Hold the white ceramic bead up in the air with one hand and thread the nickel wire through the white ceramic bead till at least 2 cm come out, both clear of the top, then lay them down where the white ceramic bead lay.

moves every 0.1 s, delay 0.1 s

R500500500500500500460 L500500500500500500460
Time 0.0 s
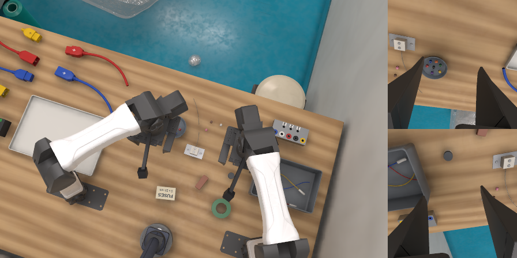C578 R538748277500600498405501531075 L474748291500600499405501532075

R498502506500501500460 L502503504501498500460
R496506515501502500460 L506508510504495500462
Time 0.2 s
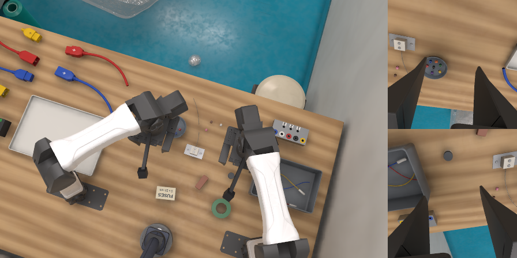C578 R538748277500600498405501531062 L474748291500600499405501532058

R493514530502504500475 L514515521508490498500
R489522546502507500500 L523522533513484497500
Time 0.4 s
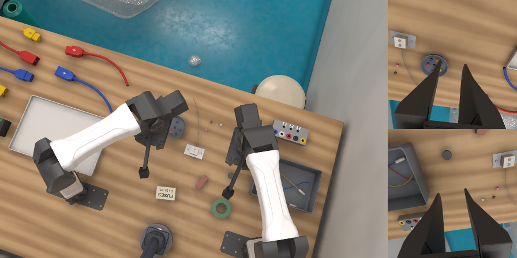C578 R537748278500600497405501532033 L475748292501600501405501531031

R487529557502509500500 L531528540517480496500
R486534563502510500500 L535532543519478495500
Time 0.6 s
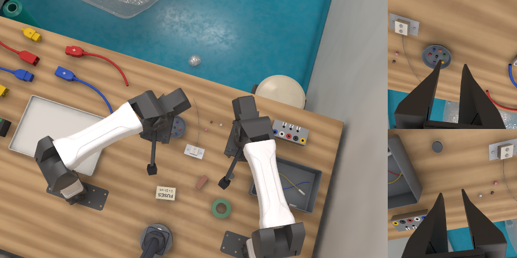C578 R536751284500600498406500535026 L478751297503600508403501523031

R487539564502510500500 L535535545520477494500
R486545563502510499500 L534539544521477494500
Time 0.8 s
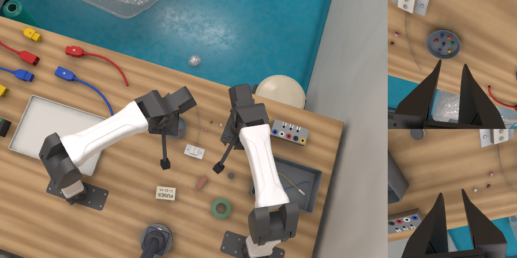C578 R533758297500600499409500542026 L486757306505597522400504508031

R488547555502509499500 L529540537519479495500
R490547545501508499500 L522540529517482496500
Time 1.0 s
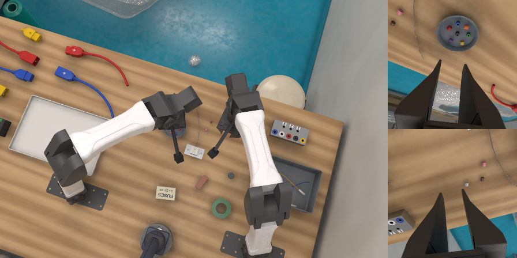C578 R531765307499600500412499547026 L492762314506594535400508495031

R494541530500506500500 L512535520512486497500
R497534516499503500500 L504529513
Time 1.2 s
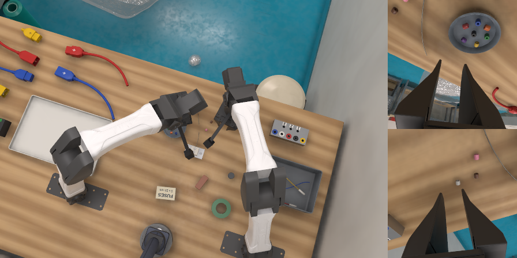C578 R530773314500600500414500551026 L496768318504590544402512485031

R498523507 L500521508503496500500
R499514503
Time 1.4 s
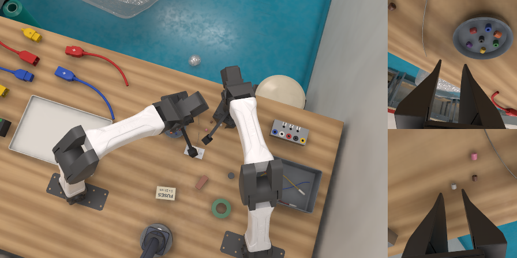C578 R529777316500600499414500552026 L496772320504588547403514482031

hold
R500508498498501499500
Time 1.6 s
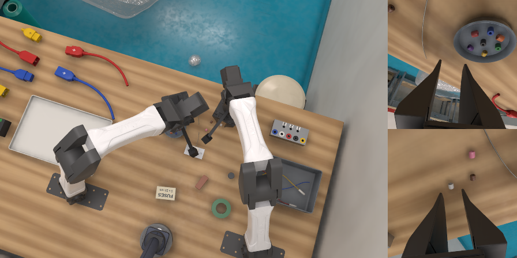C578 R529778317500600501414500552026 L497773321504588548403514482031

hold
R501506498498501499496
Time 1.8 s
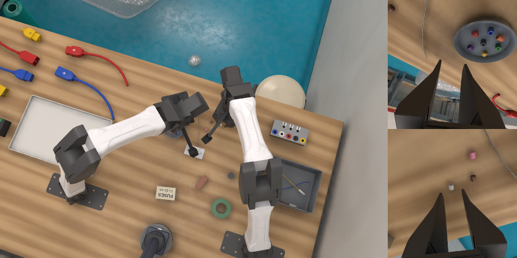C578 R529779317500600500414500552026 L497773321504588548403514482031

R501507499
R503510499498502500500
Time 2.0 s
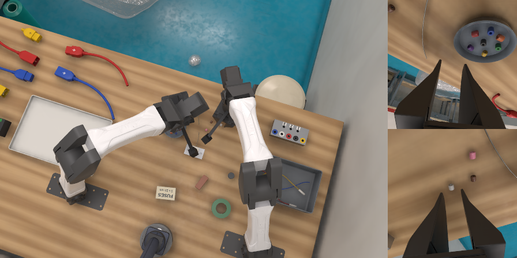C578 R529779317500600500415500552022 L497773321504588548403514482031

R503512499
R502514499499502500500
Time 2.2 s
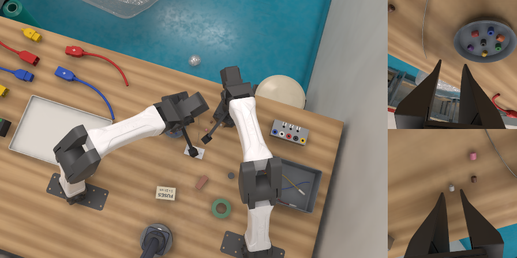C578 R530780317500600500415500553022 L497773321504588548403514482031

R502516499
R502517499498503500500
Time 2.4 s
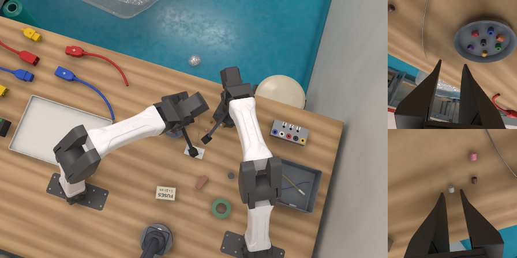C578 R530781317500600500415500553022 L497773321504588548403514482031

R502515499
R502512499
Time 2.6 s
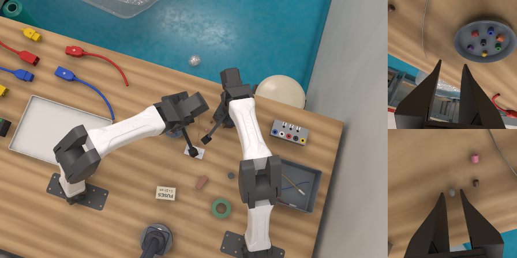C578 R530783317500600500415500553022 L497773321504588548403514482031

hold
R501508499
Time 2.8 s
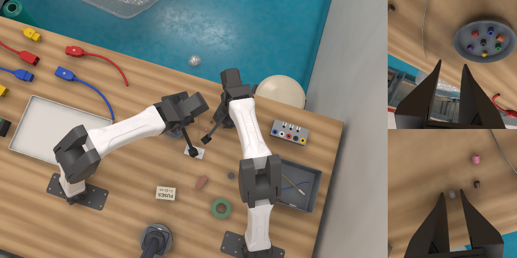C578 R530784317500600500416500554022 L497773321504588548403514482031

hold
hold
R502507498498501500495
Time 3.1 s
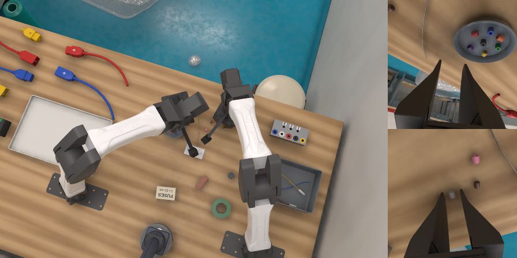C578 R530784317500600500416500554022 L497773321504588548403514482031

hold
R501507498499501500495
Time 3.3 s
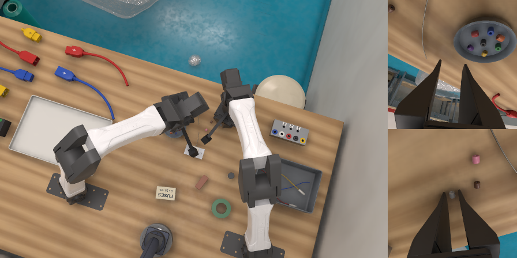C578 R530784317500600500416500554017 L497773321504588548403514482031

hold
R501506499499501500497
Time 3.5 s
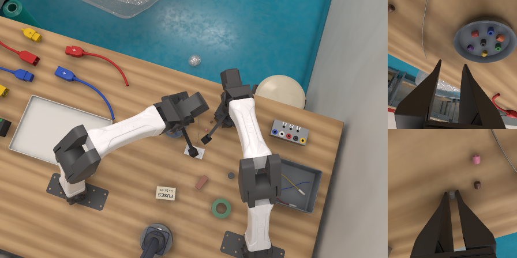C578 R530784317501600499415501553012 L497773321504588548403514482031

hold
R500505499499501501497
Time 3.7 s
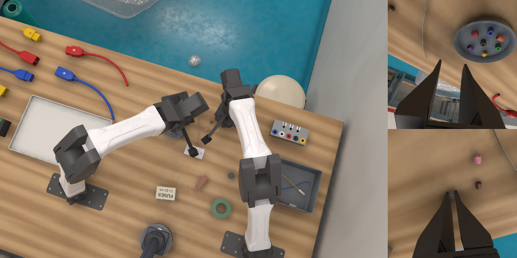C578 R530784317500600500416500554009 L497773321504588548403514482031

hold
hold
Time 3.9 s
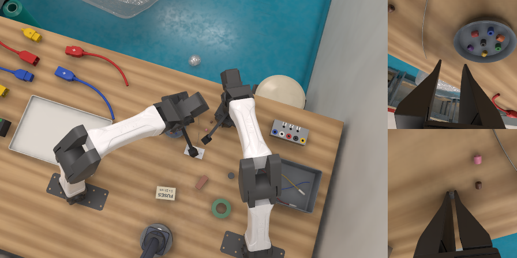C578 R530784317500600500416500554007 L497773321504588548403514482031

R500506499499501500500
hold
R501505500
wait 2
R501498500501500501500 L500505503
R503488502504499503500 L504503505
R505476508512497511500 L511503508
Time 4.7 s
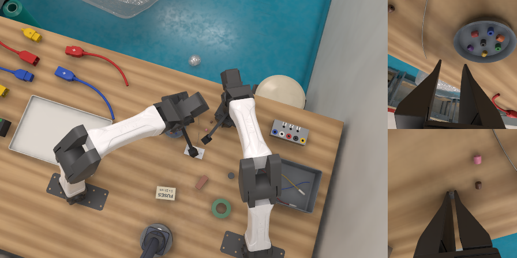C578 R530784317500600500416500554007 L496773321504588548403514482031

R509464516523494522500 L518503513
R513457526533491531500 L522505515
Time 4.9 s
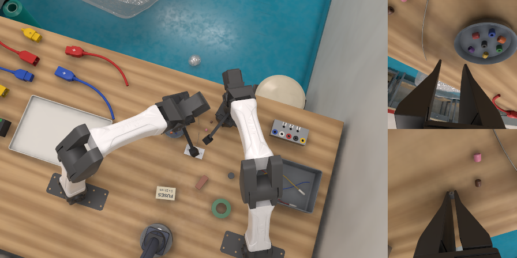C578 R531783317496600503415495553007 L498774321503588547403513482031

R516456533538489535500 L524507514500499500500
R517465534537488535500 L522509514
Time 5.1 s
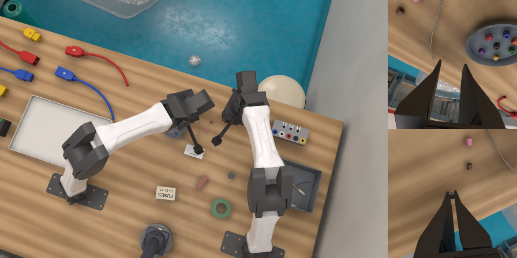C578 R532776321479596519416472547007 L501774323503588548403514482031

R516478529532489532500 L520511512
R514487522525491526500 L515511510499499500500
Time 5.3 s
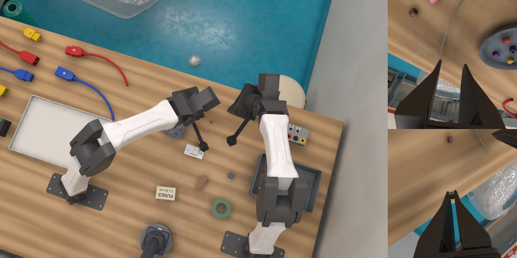C578 R535770328458583538422446532007 L505775326504588548403514481031

R511490515518493519500 L512510508500499499500
R508495510511496512500 L509507505
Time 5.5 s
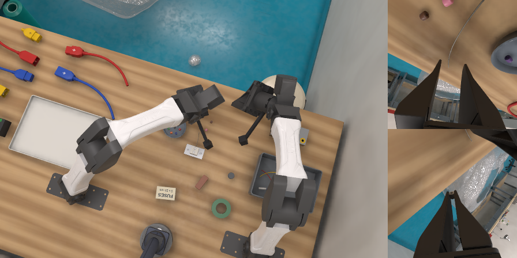C578 R537767332443567548431430518007 L508777328504588548403514481031

R504502504505498506500
hold
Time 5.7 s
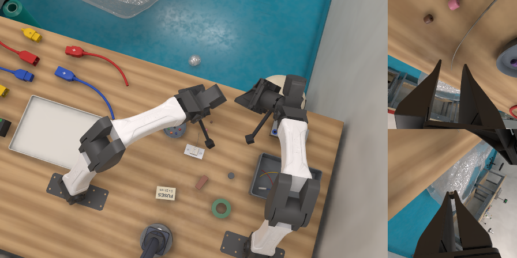C578 R539764335437558552437423509007 L510778328504588548403514481031

hold
L502503502500499500485
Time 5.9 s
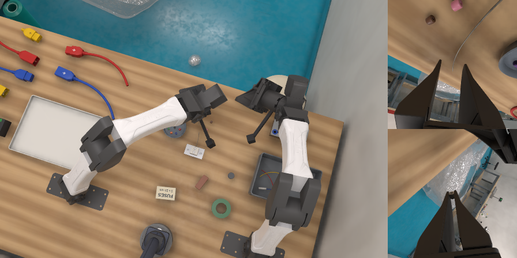C578 R540764335436556553437422507007 L510778328504588548403514481031

L500508500
L497513499499500501500
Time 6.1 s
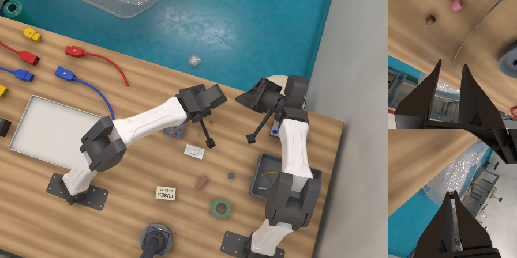C578 R540764335436556553437422507007 L510778328504588548403514481026

L496517498499501502500
L496518495
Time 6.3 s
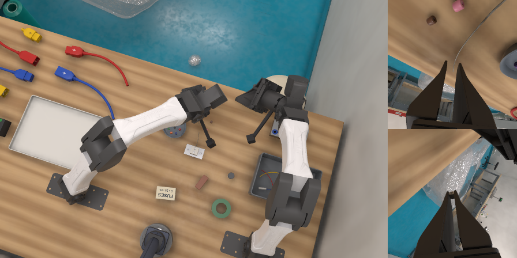C578 R540764335436556553437422507007 L510779329504588548403515481016

L497518496499501502500
L497518497499501502500
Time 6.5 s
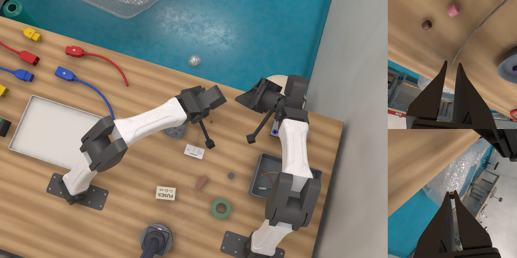C578 R540764335436556553437422507007 L510781328504588548403514482016

L498516498
L499514498
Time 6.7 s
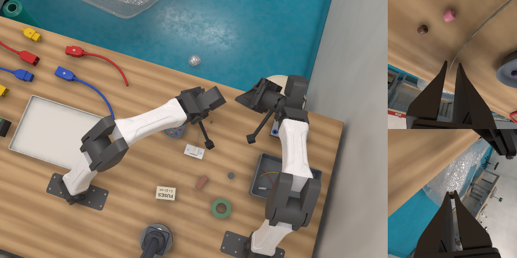C578 R540764335436556553437422507007 L509782327504588547403514482016

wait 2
L499513498499501502484
hold
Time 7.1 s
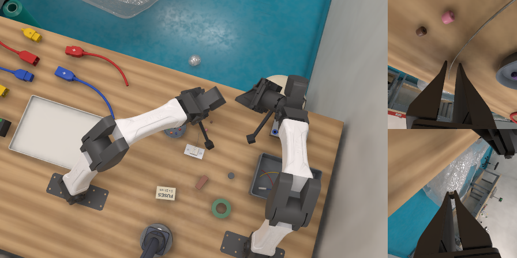C578 R540764335436556553437422507007 L510783327504588548403514482016

hold
hold
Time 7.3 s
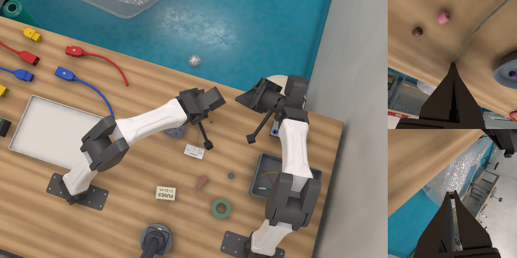C578 R540764335436556553437422507007 L509783327503588547402512482000

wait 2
R498505499499498501500 L501502498503500499500
R496502499 L502493498506500498500
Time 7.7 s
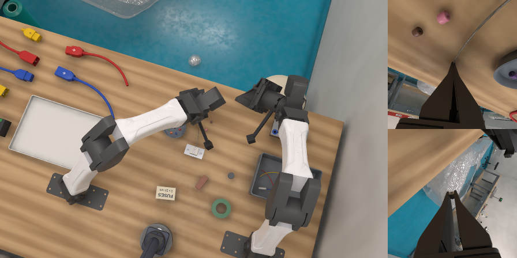C578 R540764335436556553437422507007 L509783327503588547402513482000

R496501500499498501500 L504487498511503496500
R496501501500498501500 L509482497515509495500
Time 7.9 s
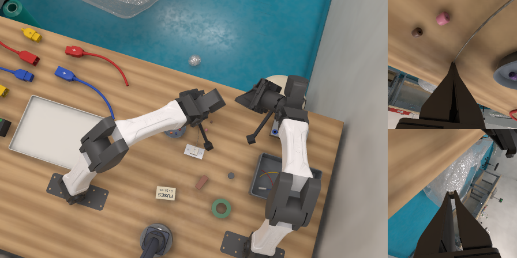C578 R539764335436556552438422507007 L509782327503587550402513483000

R495501502500497501500 L522477493518525491500
R494500503 L536474487518541488500
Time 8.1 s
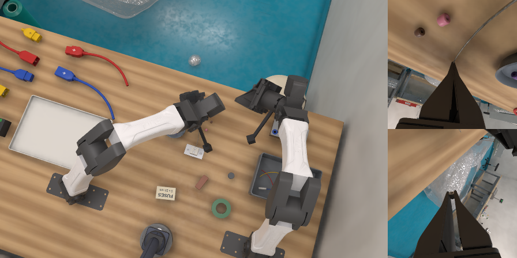C578 R539765335435556552438422507007 L510780327508581558402517489000

R494501503500497501500 L543476479516553486500
R495501502500497501500 L543480473513556485500
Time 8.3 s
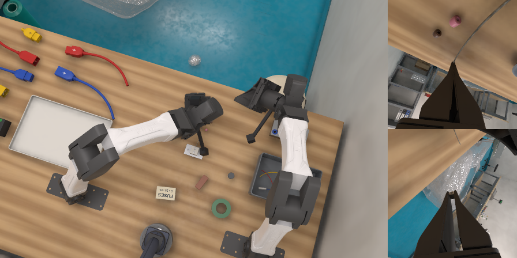C578 R538764335435556551438422507007 L516776326529573562404524516000

R496501502 L534485472509548487500
R496501501500498500500 L522488475505537490500
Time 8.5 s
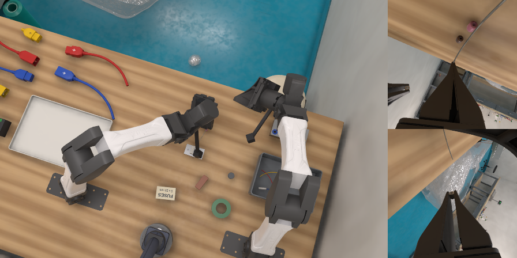C578 R538764335434556550438422506007 L524774322553565554417529547000

R495501497 L511492482501523493500
R495501493501500499500 L504496487499513496500
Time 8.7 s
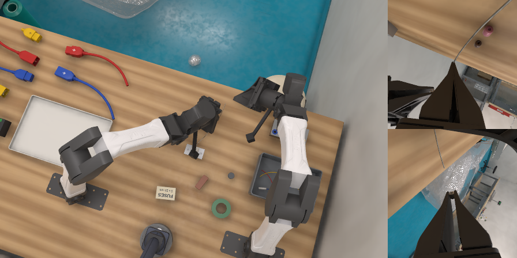C578 R537764336434556550438422506007 L528772319566560544429532563000

R495501490
R495501490
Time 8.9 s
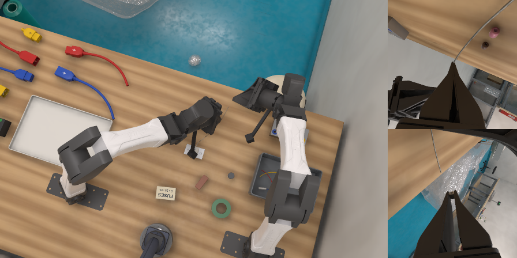C578 R537765335434556550438422505007 L529771318570559540434534567000

R496498494
hold
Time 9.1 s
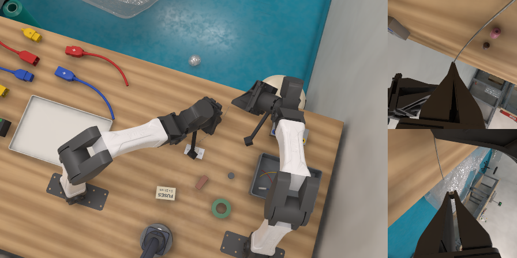C578 R536766333434556550438422506007 L529771318570559540434534567000

hold
hold
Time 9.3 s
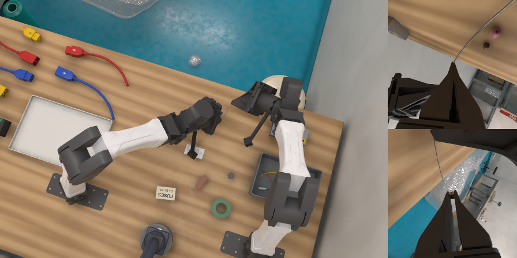C578 R536766333434556550438422506007 L529771318570559540434534567000

R497499500501501499500
R496503501501501498500
R495506502501502497500
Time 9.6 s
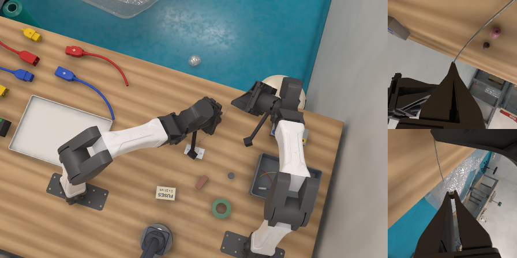C578 R536766333434557550437422506007 L529771318570559540434534567000

R495506502
R495505501
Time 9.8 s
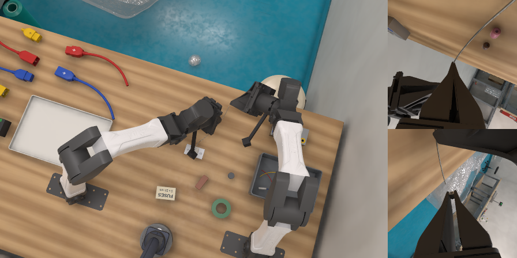C578 R535768333435557550437423506007 L529771318570559540434534567000

R497504500501501499500
hold
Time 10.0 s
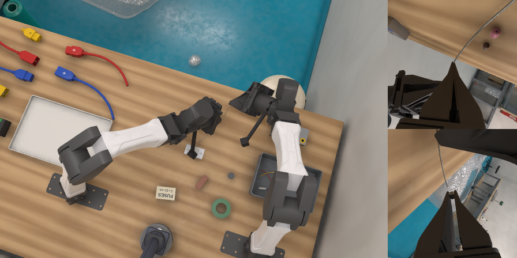C578 R534769333436558551436424507007 L529771318570559540434534567000

R498500500
R498499500
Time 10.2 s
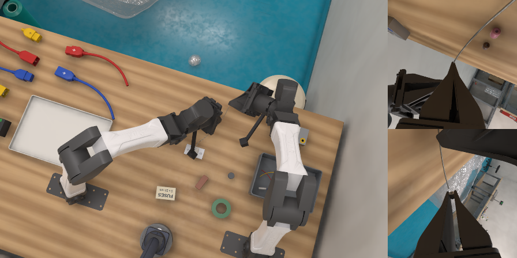C578 R534770333437558551436424506007 L529771318570559540434534567000

hold
hold
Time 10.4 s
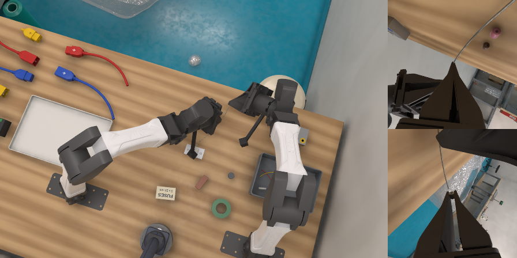C578 R534770333437558552436424506007 L529771318570559540434534567000

R499501498
R498502497
R498502496
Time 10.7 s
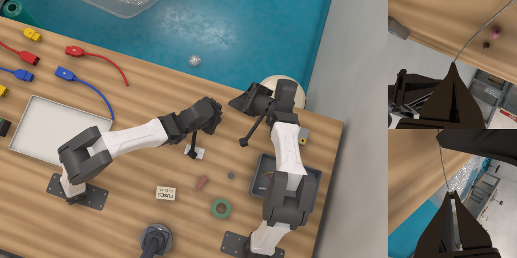C578 R534770333437558552436424506007 L529771318570559540434534567000

hold
hold
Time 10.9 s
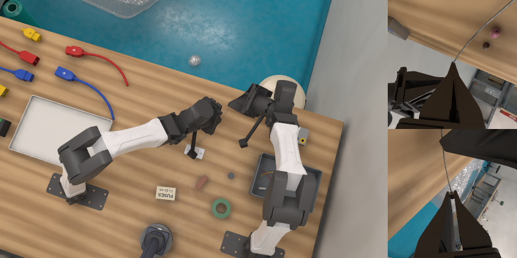C578 R534771333437558551436424507007 L529771318570559540434534567000

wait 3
R499495499
hold
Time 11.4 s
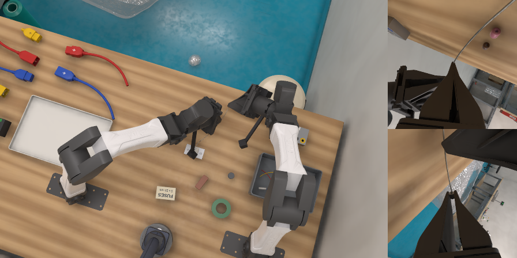C578 R534771332437558551436424507007 L529771318570559540434534567000

R499495499501501499500
hold
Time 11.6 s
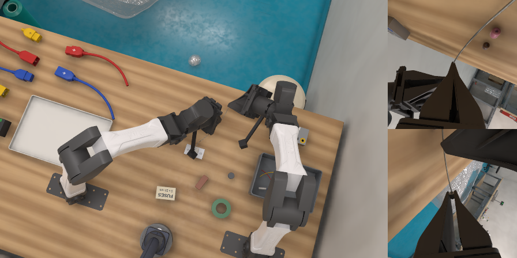C578 R534771332437558551436424507007 L529771318570559540434534567000

hold
hold
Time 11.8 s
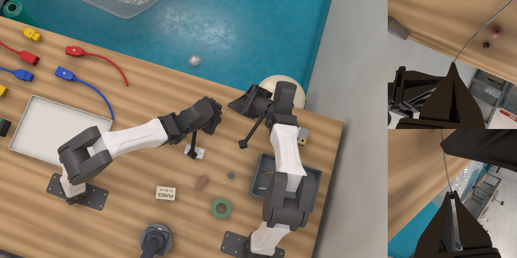C578 R534771332437558551435424507007 L529771318570559540434534567000

hold
R499497499
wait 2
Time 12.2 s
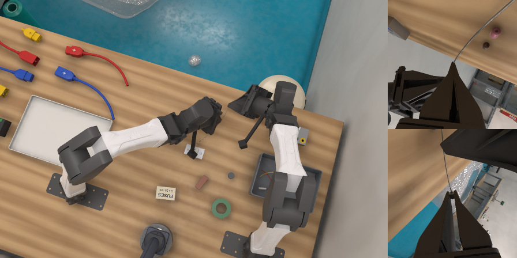C578 R534771332437558551435424507007 L529771318570559540434534567000

R499497500
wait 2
R498497498
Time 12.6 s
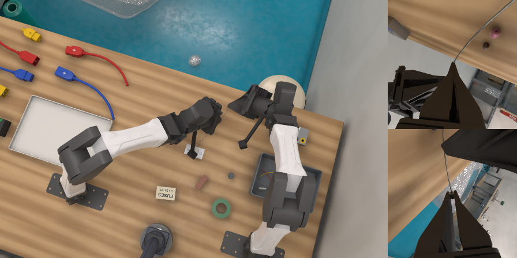C578 R534771332437558551435424507007 L529771318570559540434534567000

R497497496502501500500
R496498493502502500500
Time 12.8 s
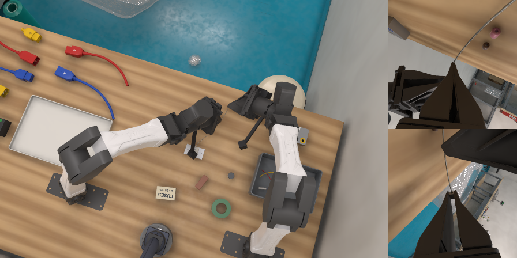C578 R534771331437558551435424507007 L529771318570559540434534567000

R495499491502503500500
R494500488502503500500
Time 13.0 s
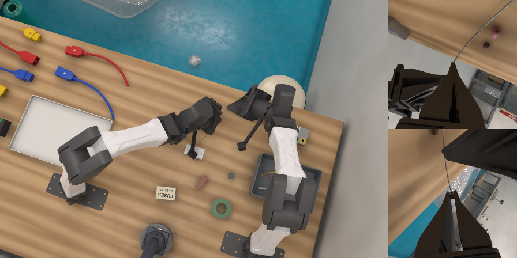C578 R533771330437558553436424507007 L529771318570559540434534567000

R493500487502503500500
R492500487502503500500
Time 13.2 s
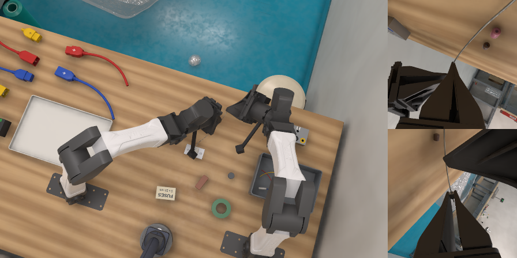C578 R532772328438557554436424508007 L529771318571559540434534567000

R492499488502503500500
R493499491
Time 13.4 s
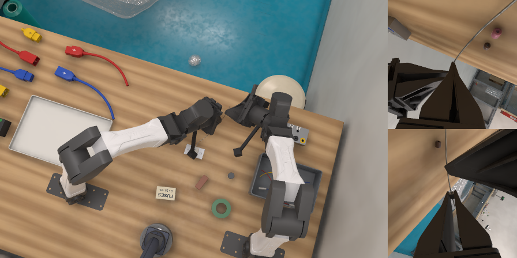C578 R531773326440557556436424508007 L529771317571558539434534567000

R494497493502501501500
R495496496
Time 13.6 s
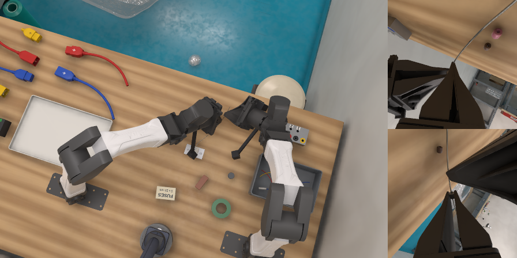C578 R531774325441557557436424509007 L529771317571558539435534567000

hold
R496494499501500501500
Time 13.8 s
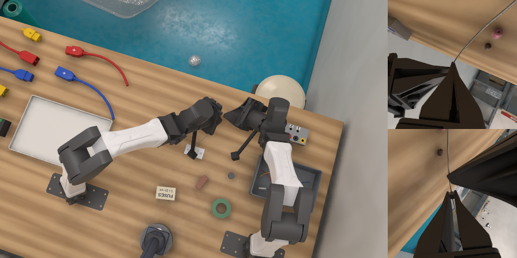C578 R530774324441557557436424509007 L529771317571558539435534568000

hold
L496500497499501501513
hold
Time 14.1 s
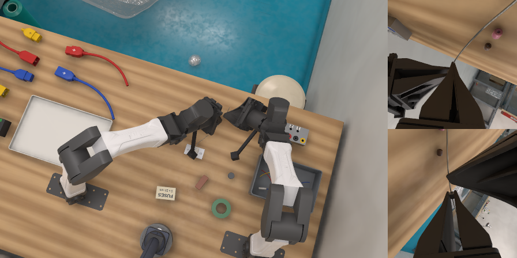C578 R530774324441557557436424509007 L529771317571558539435534568000

L496499497
hold
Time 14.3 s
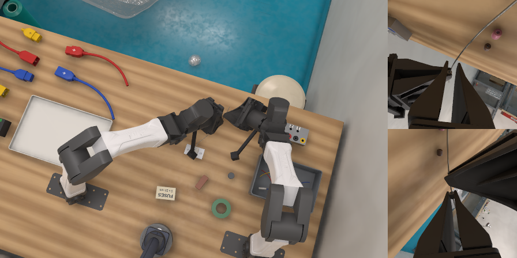C578 R530774324441557557436424509007 L529771317571559539435534567013

L495498498
L490492500
R497495498501500500500 L482486503500500501500
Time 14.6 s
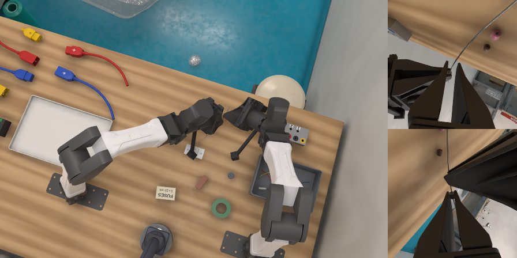C578 R530774324441557557436424509007 L529772317571559539435534568013

R499498496497503498500 L469479509
R502502494493508495500 L458476515
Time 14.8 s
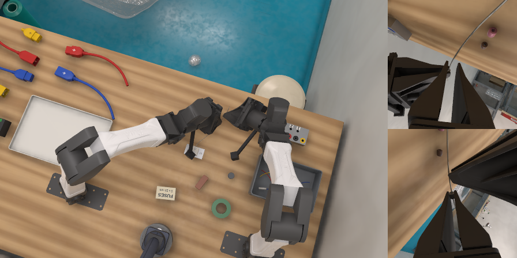C578 R530774324441557557436424509007 L527770317571559538435534568013

R506504491486516489500 L451480519500500500500
R507504488479522485500 L453486519
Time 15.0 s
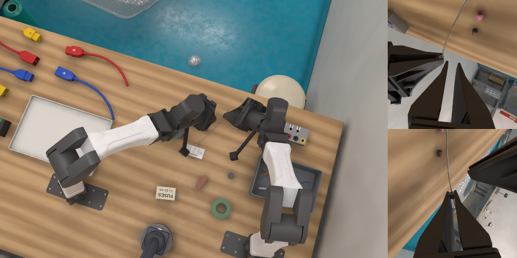C578 R530774324444560557435426513007 L521766320571559539434534567013

R507509482471527482500 L461492514
R506513480465528482500 L472495510
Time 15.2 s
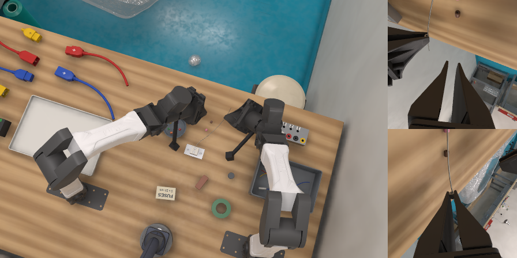C578 R532776322456570556431433529007 L513763324571559540434534567013

R505514479461526483500 L482497505
R503516482460523485500
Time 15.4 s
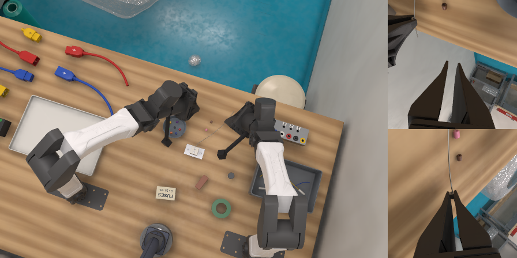C578 R533778318472584546432449553007 L508762327571559539434534567013

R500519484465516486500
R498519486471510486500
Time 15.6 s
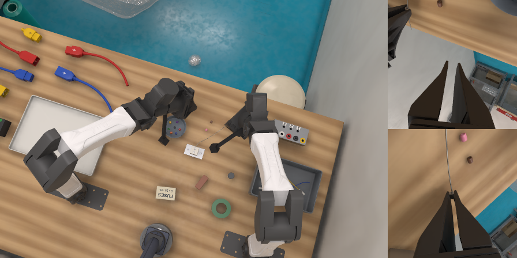C578 R533780316485594529437468571007 L507762327571559539434534567013

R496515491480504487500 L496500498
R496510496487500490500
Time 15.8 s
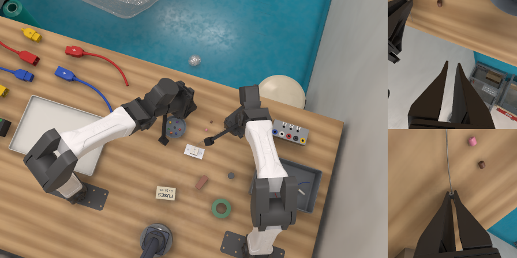C578 R533783313494599512441486580007 L507762328571559539434534567013

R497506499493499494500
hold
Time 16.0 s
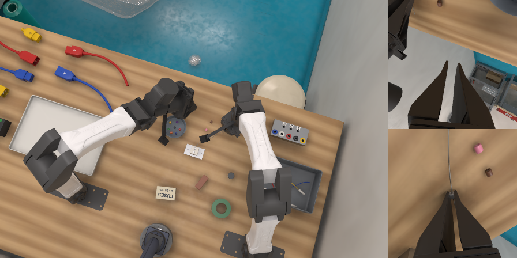C578 R532784313500600504441497580007 L506762328571559539434534567013

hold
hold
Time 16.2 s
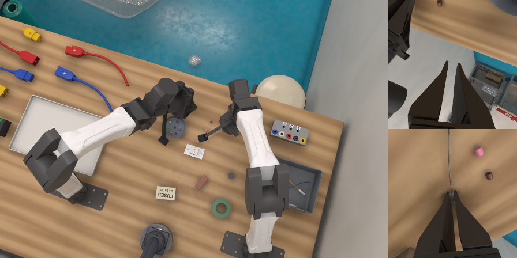C578 R532785313502600502440500580007 L506762328571559539434534567013

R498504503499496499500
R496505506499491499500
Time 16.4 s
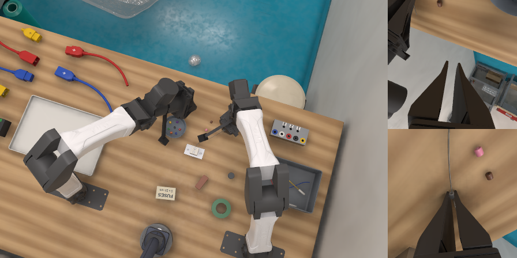C578 R532785313501600502440500580007 L506762328571559539434534567013

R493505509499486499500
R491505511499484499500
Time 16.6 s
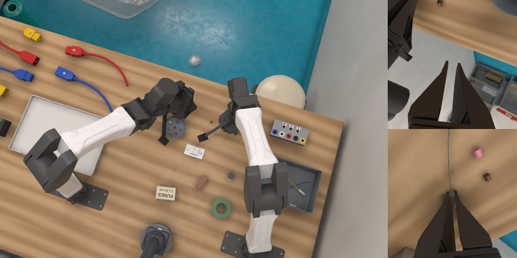C578 R531785314501600501436500577007 L506762328571559539434534567013

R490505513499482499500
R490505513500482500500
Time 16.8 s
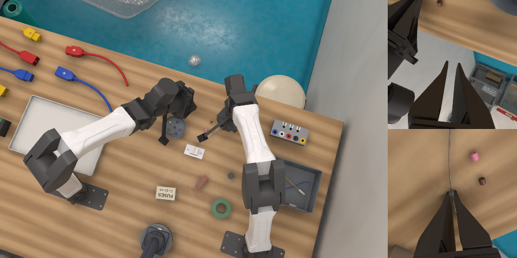C578 R530785315501600501429500570007 L506762328571559539434534567013

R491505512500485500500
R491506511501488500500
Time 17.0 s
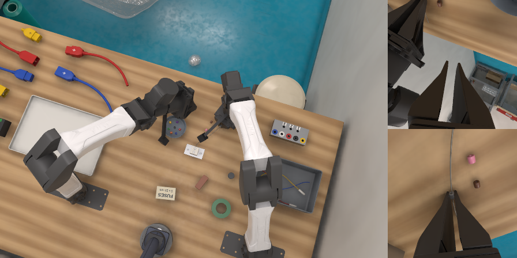C578 R529784317501600500422501563007 L506762328571559539434534567013

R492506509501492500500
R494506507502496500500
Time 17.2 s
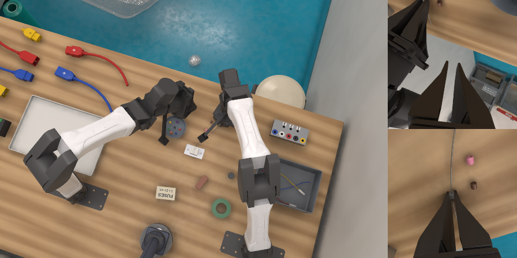C578 R528784317502600500418502558007 L506762328571559539434534567013

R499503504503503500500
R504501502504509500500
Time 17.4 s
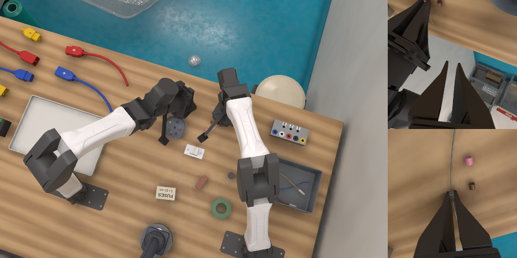C578 R528784318502600500418502557007 L506762328571559539434534567013

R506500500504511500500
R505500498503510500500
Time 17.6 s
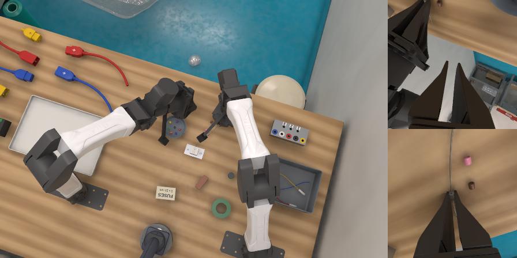C578 R529784318502600502421501561007 L506762328571559539434534567013

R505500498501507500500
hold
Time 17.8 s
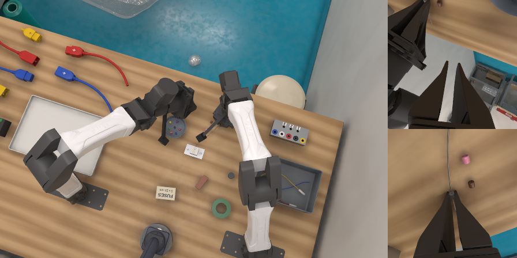C578 R529784318502600503424499565007 L506762328571559539434534567013

hold
hold
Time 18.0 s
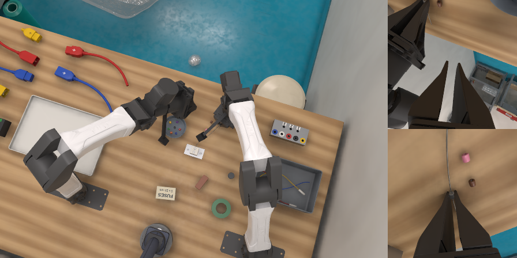C578 R529784318502600503425499566007 L506762328571559539434534567013

R503499498500502500517
hold
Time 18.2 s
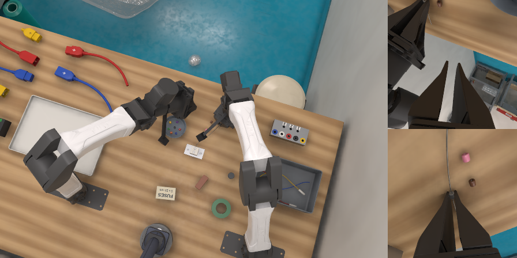C578 R529784318502600503425499566007 L506762328571559539434534567013

hold
hold
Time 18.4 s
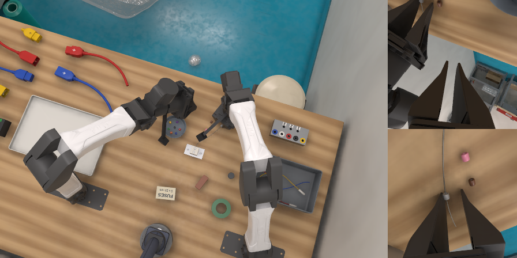C578 R529784318501600504425499567024 L506762328571559539434534567013

R503498498
R503488500501500499500
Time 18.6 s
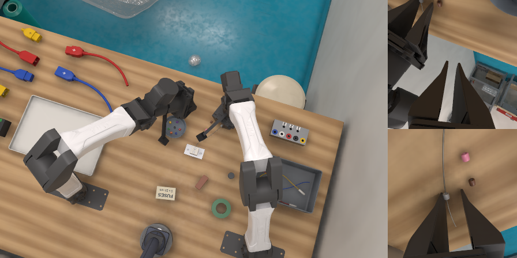C578 R529784318501600504425499567024 L506762328571559539434534567013

R503476501
R506462500502499500500
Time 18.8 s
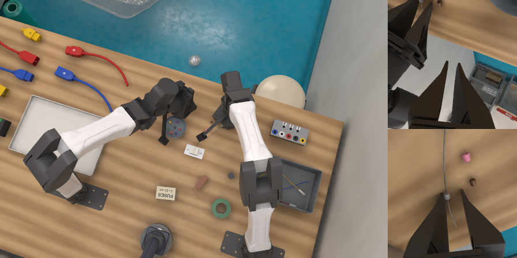C578 R529784317502600503425500566024 L506762328571559539434534567013

R508452498
R513451491502500500500
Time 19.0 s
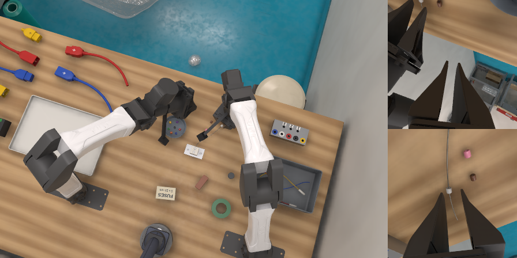C578 R530779317502600502425500566024 L506762328571559539434534567013

R516457485501500500500
R516468485500500501500
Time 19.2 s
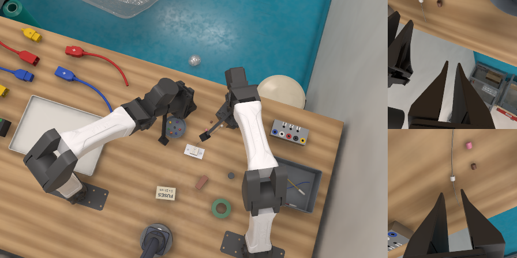C578 R532771315502600503425500566024 L506762328571559539434534567013

R513476488
hold
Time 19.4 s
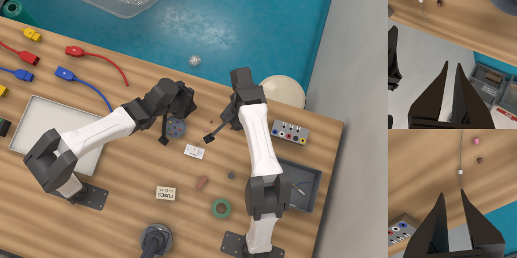C578 R535767312502600502425500566024 L506762328571559539434534567013

R504491495
hold
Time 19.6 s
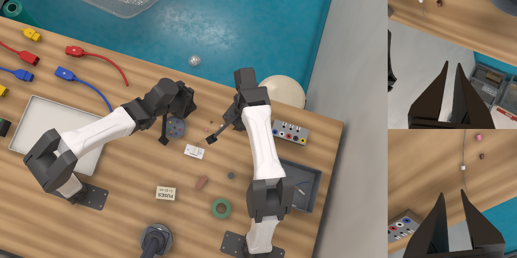C578 R536765312502600503425499566024 L506762328571559539434534567013

hold
hold
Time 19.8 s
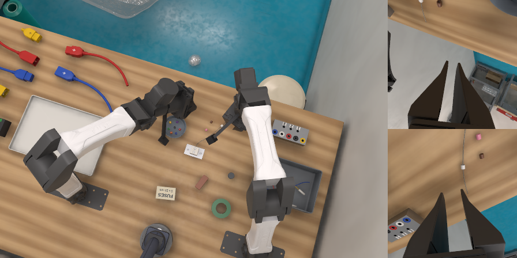C578 R536765312502600503425499566024 L506762328571559539434534567013

hold
hold
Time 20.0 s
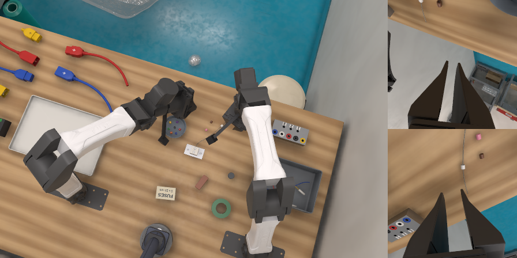C578 R536765312502600503425499566024 L506762328571559539434534567013

hold
hold
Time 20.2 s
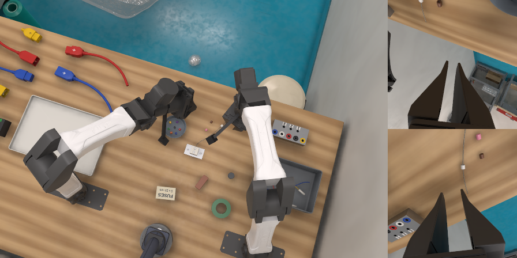C578 R536765312502600503425499566024 L506762328571559539434534567013

hold
hold
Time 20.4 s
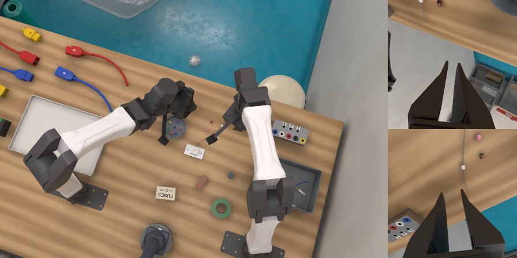C578 R536765312502600503425499566024 L506762328571559539434534567013

hold
hold
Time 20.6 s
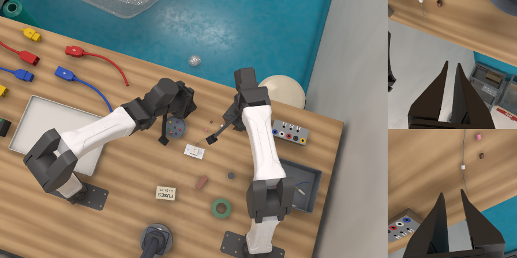C578 R536765312502600503425499566024 L506762328571559539434534567013

done
